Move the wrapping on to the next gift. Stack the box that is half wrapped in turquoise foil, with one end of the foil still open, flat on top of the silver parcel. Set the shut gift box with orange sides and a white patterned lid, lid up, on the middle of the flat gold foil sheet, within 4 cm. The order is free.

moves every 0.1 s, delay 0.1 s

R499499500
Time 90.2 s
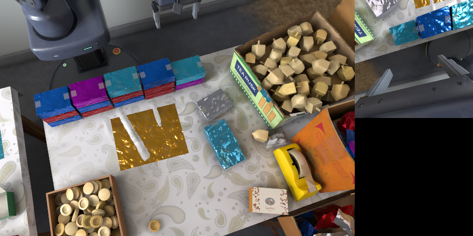C571 R501671389500600500405500469110e425578405

R499502500
R499509500e501509500
R499518500e500518500
R499523500e501522500
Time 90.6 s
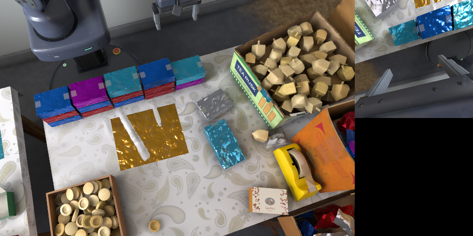C571 R501674389500600500405500469110e425580405

R499524500e501521500
R499521500e501520500
R499519500e500520500
R499515500e498520500
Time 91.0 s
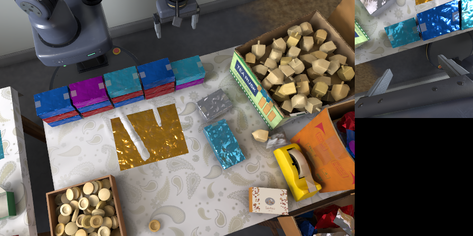C571 R501685389500600500405500469110e426589405

R499507500e497514501
hold
hold
hold
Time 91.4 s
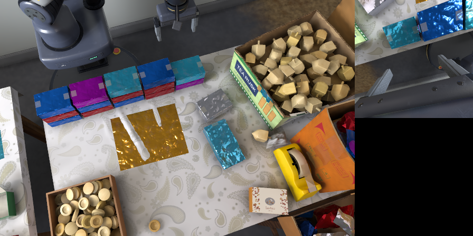C571 R501687389501600500405500469110e425595405

hold
R503505489496499499500
R509511477490499497500
R515515464485498495500
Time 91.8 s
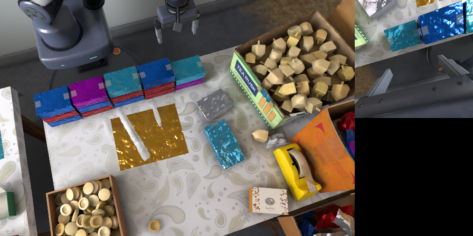C571 R502689385502600495405500468110e426595405

R520517456481498493500
R523517451479498492500
R524515451479497492500
R525513451479497491500
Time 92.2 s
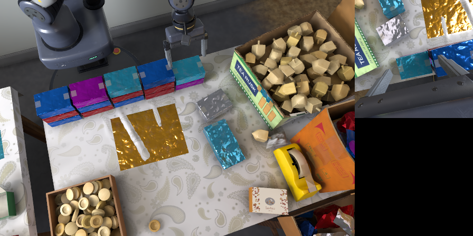C571 R512697366512594468406500465110e432599402

R526512451478497491500
R526513452479497491500
R526514454480498491500
R525518456483498492500
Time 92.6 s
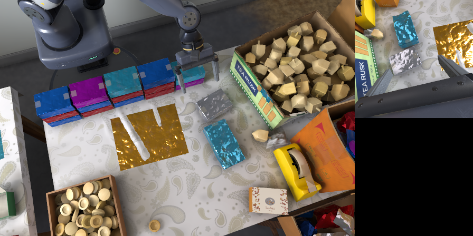C571 R523703345524578442408500461110e442606398

R523521461486498494500
R516521470491499496500
R509518480496499497500
R504510490
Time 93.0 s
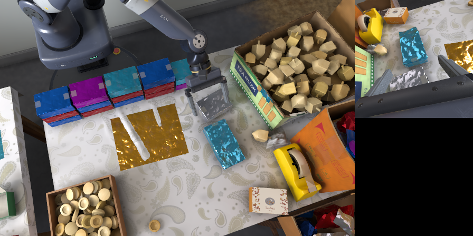C571 R532712330530565431409500460110e453618391

hold
R499499500
hold
hold
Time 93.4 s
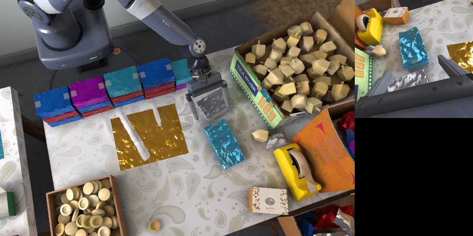C571 R533714328531565430409500459110e454620390

hold
R499498501
hold
hold
R499499500
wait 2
R503500491
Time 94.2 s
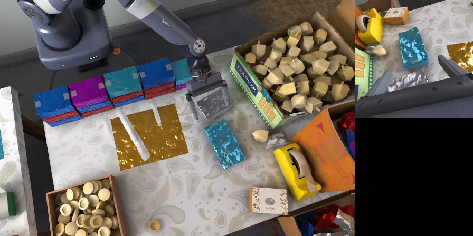C571 R533714328531565430409500459110e454620390

R507503482
R509512476
R510522476
R507528484499499500500
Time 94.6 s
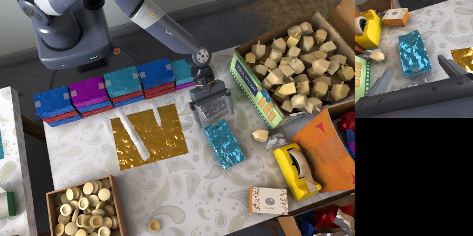C571 R536718320531565430409500459110e456624386

R502529495
R499524500
R499516501
R499507501
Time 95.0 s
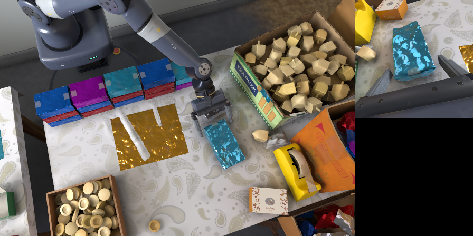C571 R538730317532564430409500459110e461634382

hold
hold
hold
R499499500500500500460
R499499500500500500460
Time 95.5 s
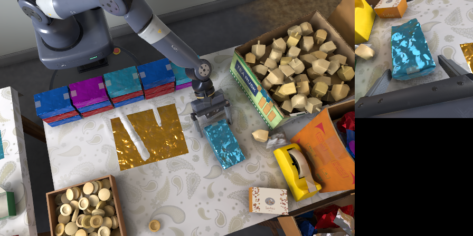C571 R538731317532564430409500458110e462635382

R499499500500500500460
R499499501500500500460
R499499501500500500460
R499499501500500500490
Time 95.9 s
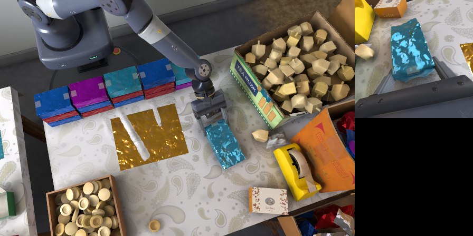C571 R538731317532564430409500458081e462635382

R499499500500500500490
R499499500500500500490
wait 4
R499488499
R499476496498498501500
R500464487494493505500
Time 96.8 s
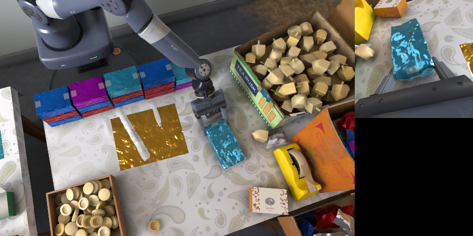C571 R538729317532564430409499458081e461634382

R501460477489489510500
R501463470485486514500
R501470466483485516500
R501476464482485516500
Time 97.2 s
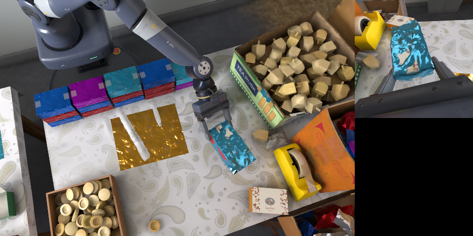C571 R538714308534558426418480446081e457628380

R501480465482485517500
R501482466482486518500
R501483466481486518500
R500485467481487518500
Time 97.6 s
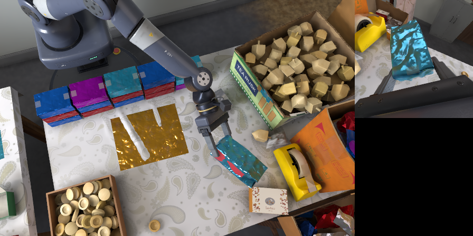C571 R539705292537547420442445440081e455631374

R500486469482488519500
R500487470482488519500
R500489470481488519500
R500490470481489520500
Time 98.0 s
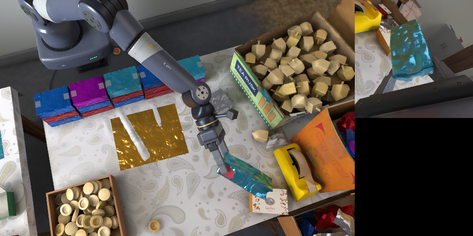C571 R539699278541535416474417452081e454635368

R500491472481490520500
R500492473481490520500
R500494473481491520500
R501495474481492520500
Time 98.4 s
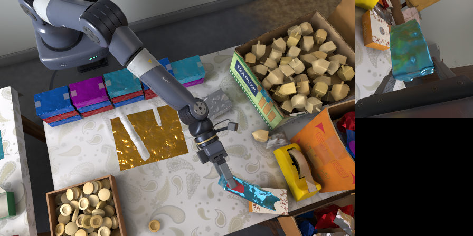C571 R540696265546524415509403477081e454642361

R501497475481492520500
R503500477480493520500
R505503478480494519500
R508508483481494519500
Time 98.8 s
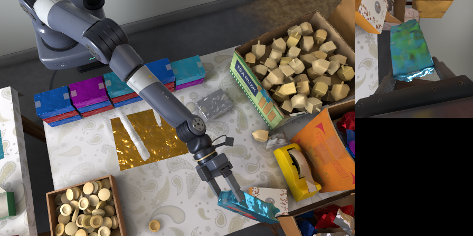C571 R541695253550514414540409508081e453653355

R510511487483495516500
R509511493488497510500
R506509498493498506500
R503503501
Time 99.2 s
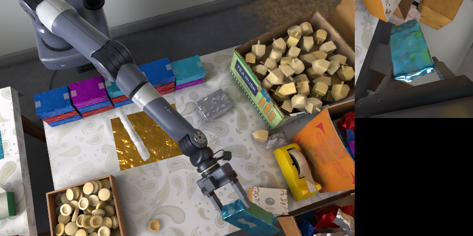C571 R545701247553506416559426532081e454671351

hold
R499499501
hold
hold
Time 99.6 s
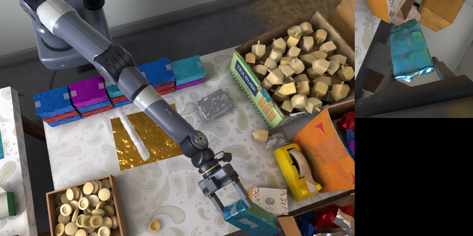C571 R546702247554505416560428534081e454674351

hold
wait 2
R498498501
hold
hold
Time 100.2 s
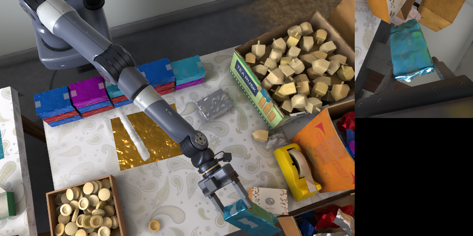C571 R546702247554505416560428534081e454674351

hold
R499498501
R501500503
R504504506
R506506508500499500500
R507506509
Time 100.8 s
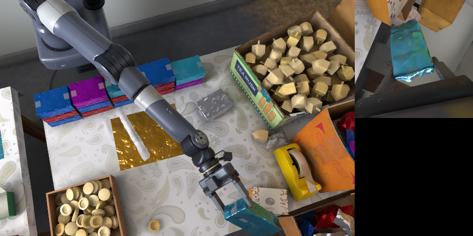C571 R547703248554505416560428534081e455675352

R507503510499499500500
R507501512499498500500
R504500513
R500498514
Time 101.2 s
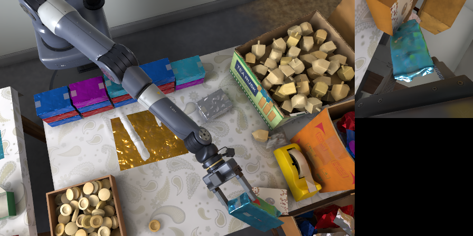C571 R551705252556505417560428536081e457676353

R497498515501500500500
R496497515
R496497514
R495498513501500500500
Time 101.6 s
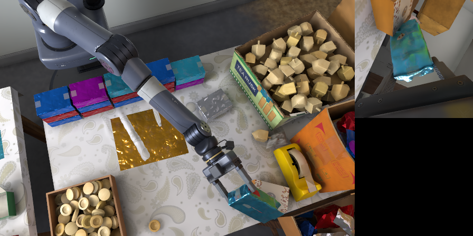C571 R551705259556506417560428536081e458667356

R495499511
hold
R499498501
hold
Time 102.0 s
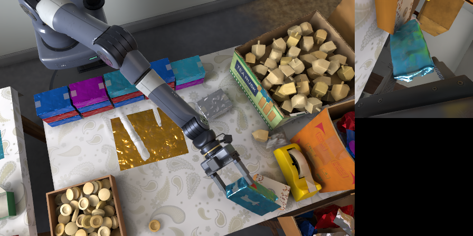C571 R549705263556507418560428535081e458661357

hold
hold
R500499494
R501500488500499499500
R503501486499499498500
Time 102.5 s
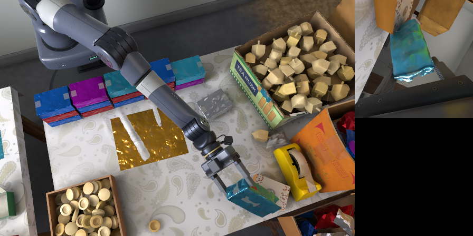C571 R550705261556507418560428535081e458662357

R506502487499498498500
R509502490499498497500
R509501495499498497500
R508500503499498498500
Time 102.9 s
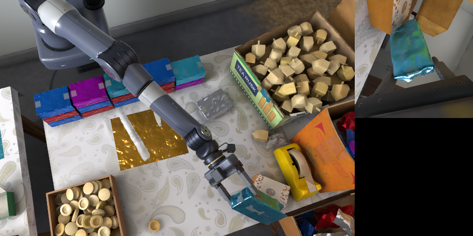C571 R553707255559504419556426537081e457675354

R507499508500498499500
R504498511
R501498513
R498498513
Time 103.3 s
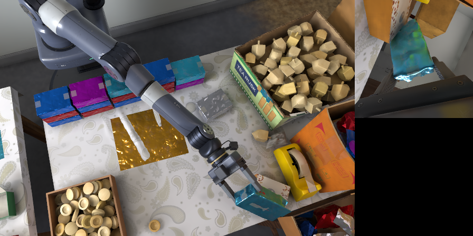C571 R556707259560504420555426538081e458678355

R495499513
R494498512
R495498512
R497499508
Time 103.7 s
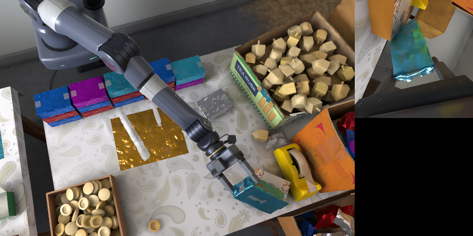C571 R555707264560504420555426538081e459668357

hold
hold
hold
hold
R499499493501500498500
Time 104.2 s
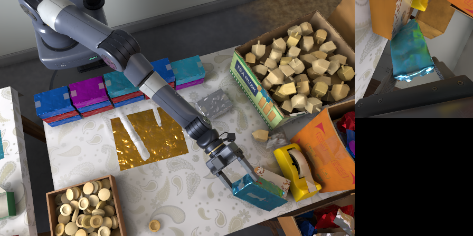C571 R555707265560504420555426538081e459666358

R499499487503501497500
R499501487505502495500
R500501489506503493500
R501501492507503493500
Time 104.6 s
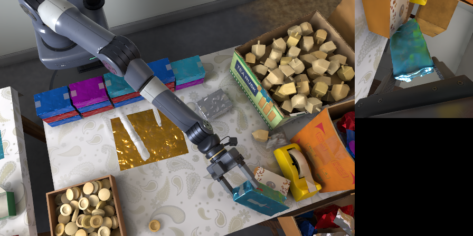C571 R555708260559505419551420532081e459671356

R502501496506502493500
R504500502504501495500
R506500507503500497500
R505498511
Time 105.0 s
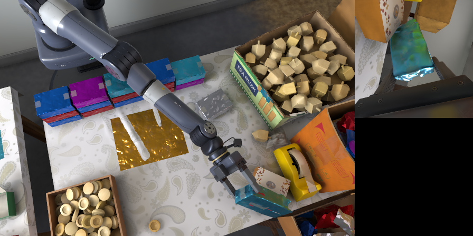C571 R557709259557507418545414524081e459678356

R502498512
R499498513
R496499514
R495498513
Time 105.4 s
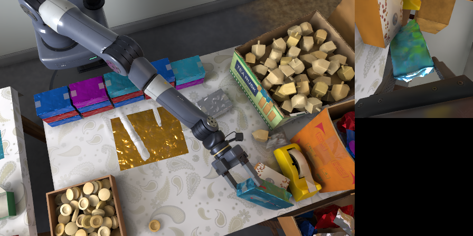C571 R558709264558507419545414524081e461674358

R495498512
R497498508
hold
hold
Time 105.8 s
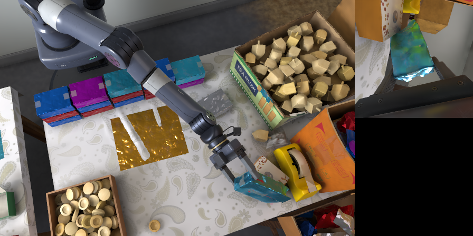C571 R556709268558507419545414524081e461666360

hold
hold
R495491497501500499500
R490482493503501499500
R487477492507504499500
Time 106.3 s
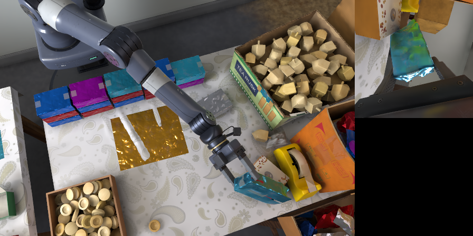C571 R555707267557508418544413522081e461665360

R487477494510506499500
R488481497512508499500
R488484500514509498500
R490487505515509498500
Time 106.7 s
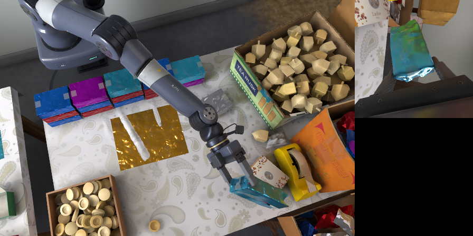C571 R550698265549521416544410504081e458654360

R490488508516509497500
R491489514519509495500
R491490521523508493500
R493491528526504492500
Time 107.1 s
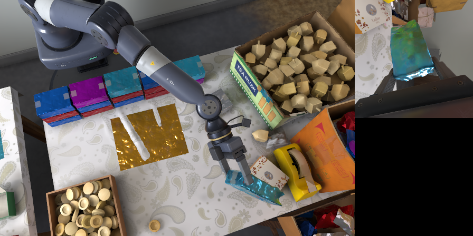C571 R547693269540541418537411473081e457646363

R494494532527501491500
R493497536527498491500
R491499538525495493500
R488500541525494493500
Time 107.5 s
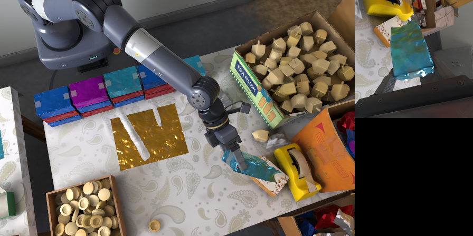C571 R544692284546565439527425440081e452632367

R485502544526493493500
R483506543527493492500
R484510542527494490500
R488514542526495488500
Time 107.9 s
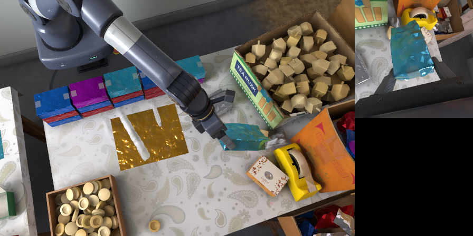C571 R538694303559576473527450418081e443620369

R490516541526495488500
R489518542526493490500
R488519543525491493500
R486520543522487496500
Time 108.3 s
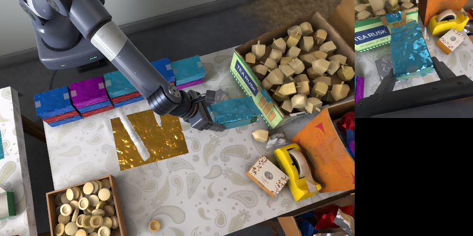C571 R534701321571570508530480407081e438618367

R486519538517485499500
R488517529511485500500
R492512519505488501500
R495507509502493501500
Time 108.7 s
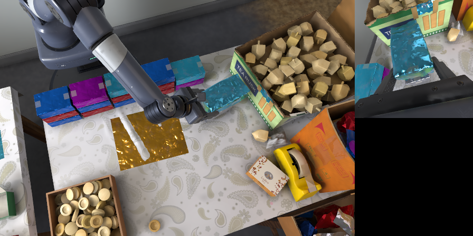C571 R529709336567564537549499413081e439622363

R497502503
hold
hold
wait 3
R499500500
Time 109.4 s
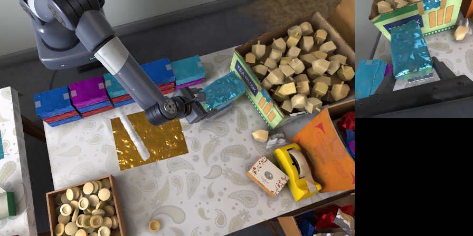C571 R529710337565564540553500415081e440624362

hold
hold
hold
R500507500
R501515499
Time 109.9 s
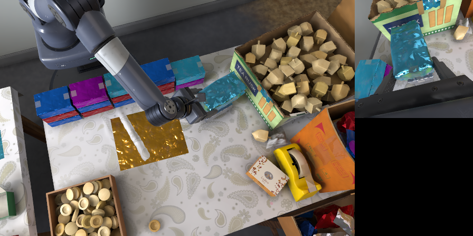C571 R529710337565564540553500415081e440624362

R500520499
R499520500
R499516500
R499510500
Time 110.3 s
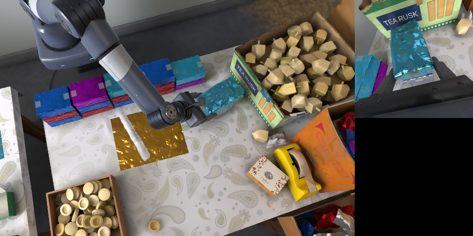C571 R529719336565564540553500415081e443629359

R499504500
hold
R499502501500501501500
hold
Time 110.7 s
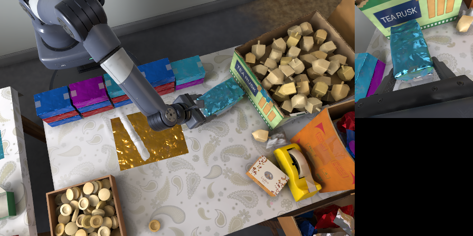C571 R529721336566564541553500415081e443631358

R499499500500500500500
hold
hold
hold
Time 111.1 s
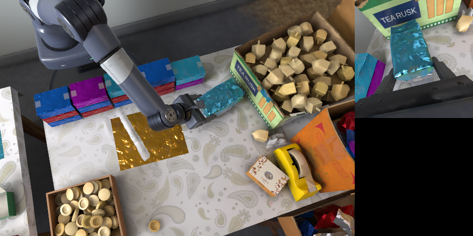C571 R529721336566563541552500415081e443631358

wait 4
R499499500500500500529
hold
hold
hold
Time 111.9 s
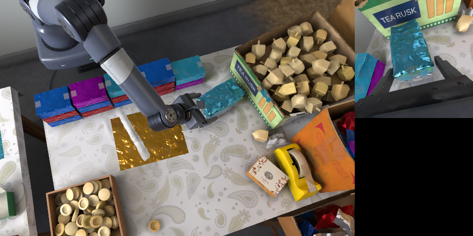C571 R529721336566563541552500415099e443631358

hold
hold
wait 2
R495490499499500501500
R491479496499501501500
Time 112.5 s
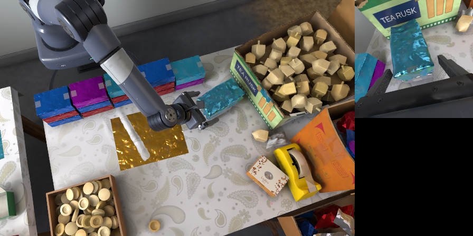C571 R529721336566563541552500415110e443631358

R490467492499502500500
R492461488500504501500
R499457482499509502500
R508458475499515503500
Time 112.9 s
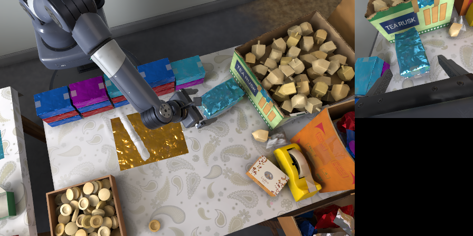C571 R526708332566565538549500413110e438623361

R522476472499521504500
R534494469498527505500
R540508470499530504500
R542513471499531501500
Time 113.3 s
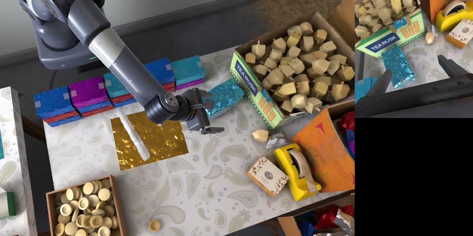C571 R535698320570570515520501402110e438620364

R542514471499531497500
R541514470498531493500
R537512471496528491500
R532510472495525490500
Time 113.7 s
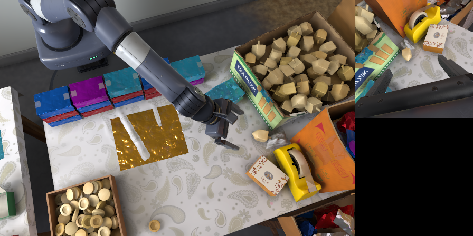C571 R553704307571567481474500403110e449631365

R523507476495521490500
R517507480495517492500
R512506481495515493500
R509507481495513494500
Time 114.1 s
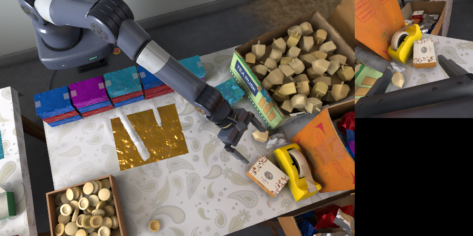C571 R565707295569556454445500417110e458644366

R505509482496511495500
R503511484497508496500
R501507490498504498500
hold
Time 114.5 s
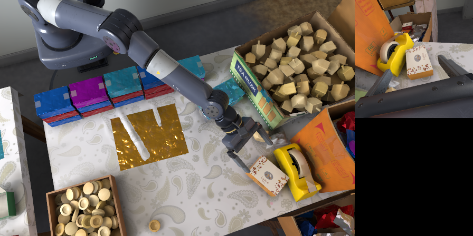C571 R568711288565548440432501427110e462656365

hold
hold
R502509498499500499500
R505520494
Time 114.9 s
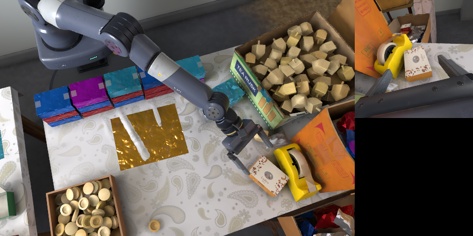C571 R568712287564547439431500427110e463658365

R505528493499500499500
R504526494
R503521497499499499500
R501515499
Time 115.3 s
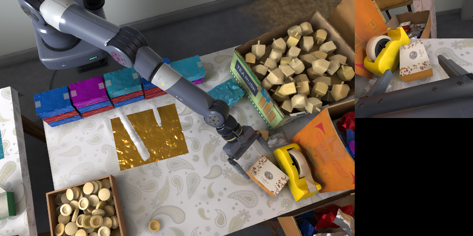C571 R571723284565546439431500427110e464673364

R499506500
hold
hold
hold
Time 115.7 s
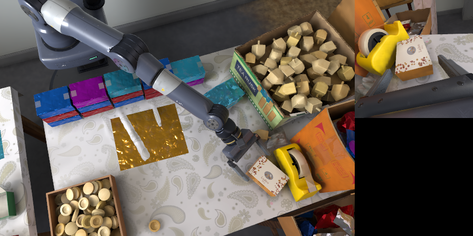C571 R571727283565545439432500427110e464678363

hold
hold
R500497500
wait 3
R498499501500500500460
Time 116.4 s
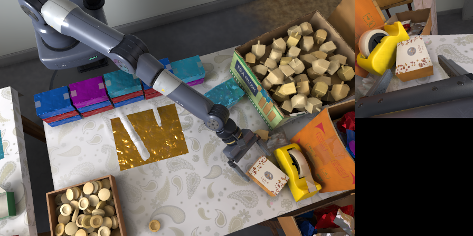C571 R572727283565545439432500427110e464679363

R498499501500500500460
R499498501500500500460
R499498501500500499460
R499498501500500499460
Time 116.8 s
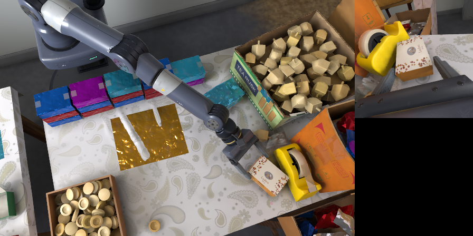C571 R571727283565545439432500427086e464679363

R499498500500500500460
R499499500500500500490
R498499501500500500490
R498499501500500500490
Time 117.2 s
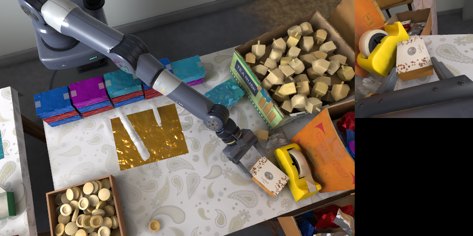C571 R572727283565545439432500427078e464679363

hold
hold
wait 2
R497494500501500501500
R494488499502499502500
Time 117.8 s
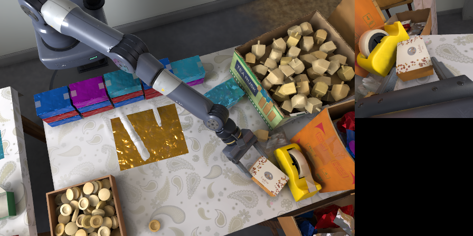C571 R571727283565545439432500427078e464679363

R488481498503496504500
R482478498504493505500
R478480498504491504500
R475483498503489503500
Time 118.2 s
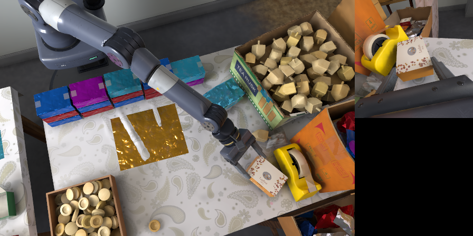C571 R567720282566551445436500423078e461666361

R475487499502489502500
R476491500501489501500
R476494501500489500500
R474494502500489500500
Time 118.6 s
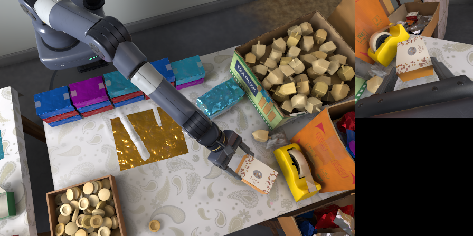C571 R556715281572555457449500414078e454651357

R467494504500487499500
R462495507499486499500
R457495510499486498500
R454496513500486498500
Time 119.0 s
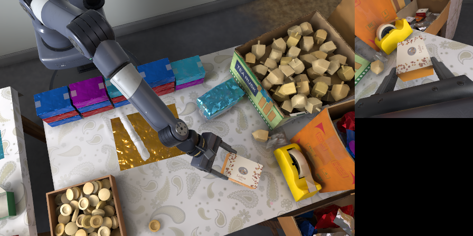C571 R543713283579554471465500406078e445640353

R453497515500486499500
R453498516499487499500
R453499517500488498500
R453500518500488498500
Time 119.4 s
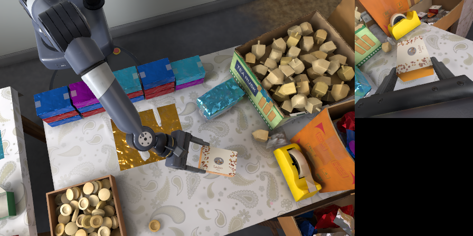C571 R522712289584552487485500401078e433630350

R454501519500489498500
R454501519500489498500
R453502519500489498500
R453503519501490499500
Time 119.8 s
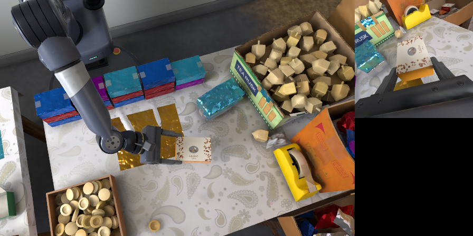C571 R502713296587549500501499400078e422624348

R454504519501490499500
R454505519500490498500
R454507519501490498500
R458508518501491499500
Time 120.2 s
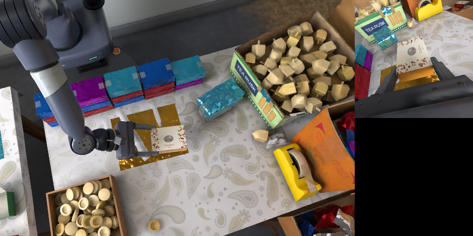C571 R482714304588546513515499401078e412621346

R465509515501493499500
R475507511501495499500
R487505506
hold
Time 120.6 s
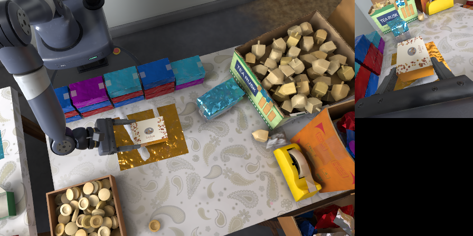C571 R467717310587544522525500403078e404622343

hold
hold
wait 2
R499500500
hold
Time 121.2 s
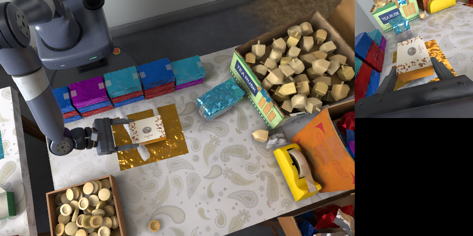C571 R466718310587544523525500403078e404622343

hold
hold
R500506500
R500513499499499500500
R500516499
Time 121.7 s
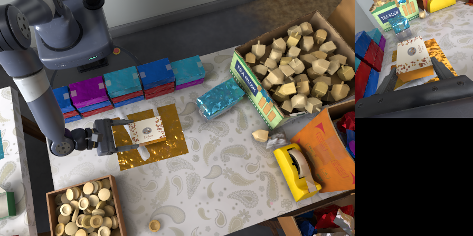C571 R466720310587544523526500403078e404623342

R500516501
R500513501
R499509500
R499504500
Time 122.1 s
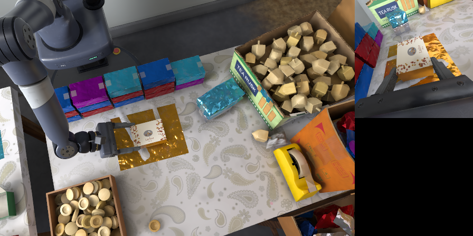C571 R466727310586544523526500404078e405628339

hold
hold
R500499501500500500500
hold
R499500501
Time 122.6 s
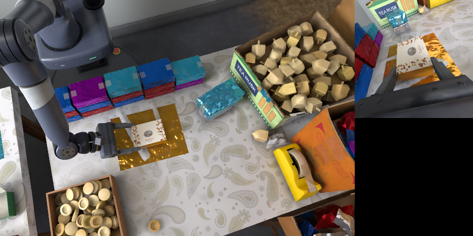C571 R466727310587544524526500403078e405629338

hold
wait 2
R500500500500500500532
R500500501
R499500501
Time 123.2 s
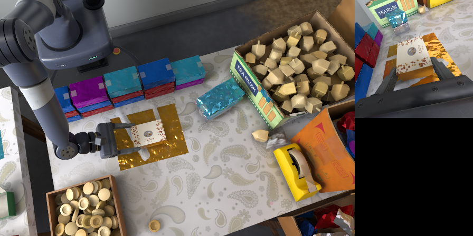C571 R466727310587544524526501403078e405629338

R499501501499500500500
hold
hold
hold
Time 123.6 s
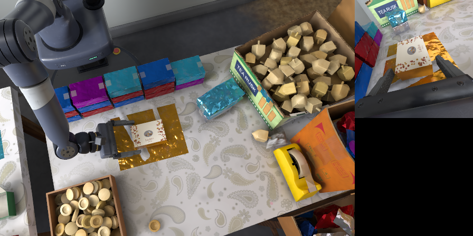C571 R466728310587544523526500403105e405629338

hold
hold
R500498501
R499497501
R496491500
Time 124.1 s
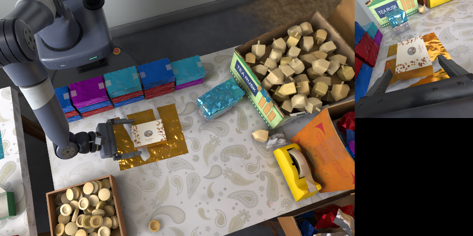C571 R466727310587544523526500403110e405629338

R491482498
R485472497
R481463496
R479460495
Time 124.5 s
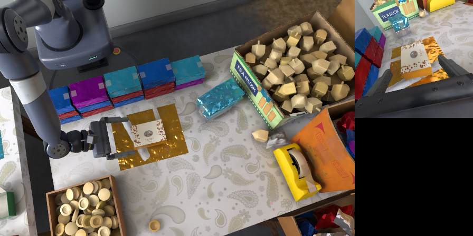C571 R462718309587544523526500403110e402624341

R479461495
R482468496
R487477498
R493487499
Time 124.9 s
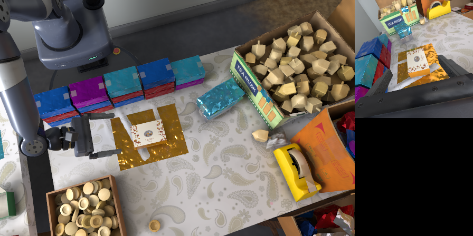C571 R453703306587544523526500403110e396614348

hold
hold
hold
hold
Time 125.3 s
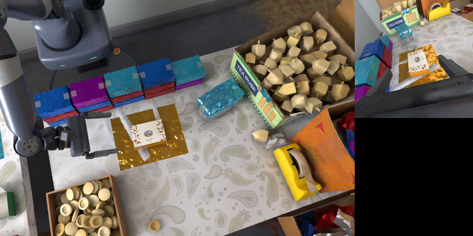C571 R452701306587544523526500403110e395613350

hold
hold
hold
hold
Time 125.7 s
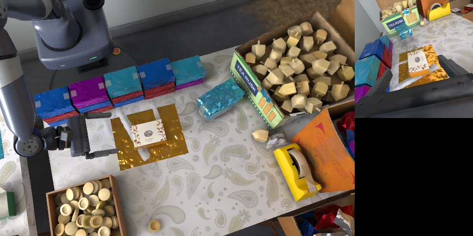C571 R452701306587544523526500403110e395613349

hold
hold
hold
hold
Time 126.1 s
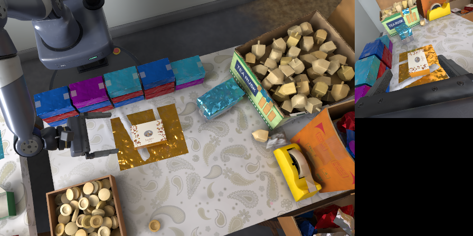C571 R452701306587544523526500403110e395613349

done
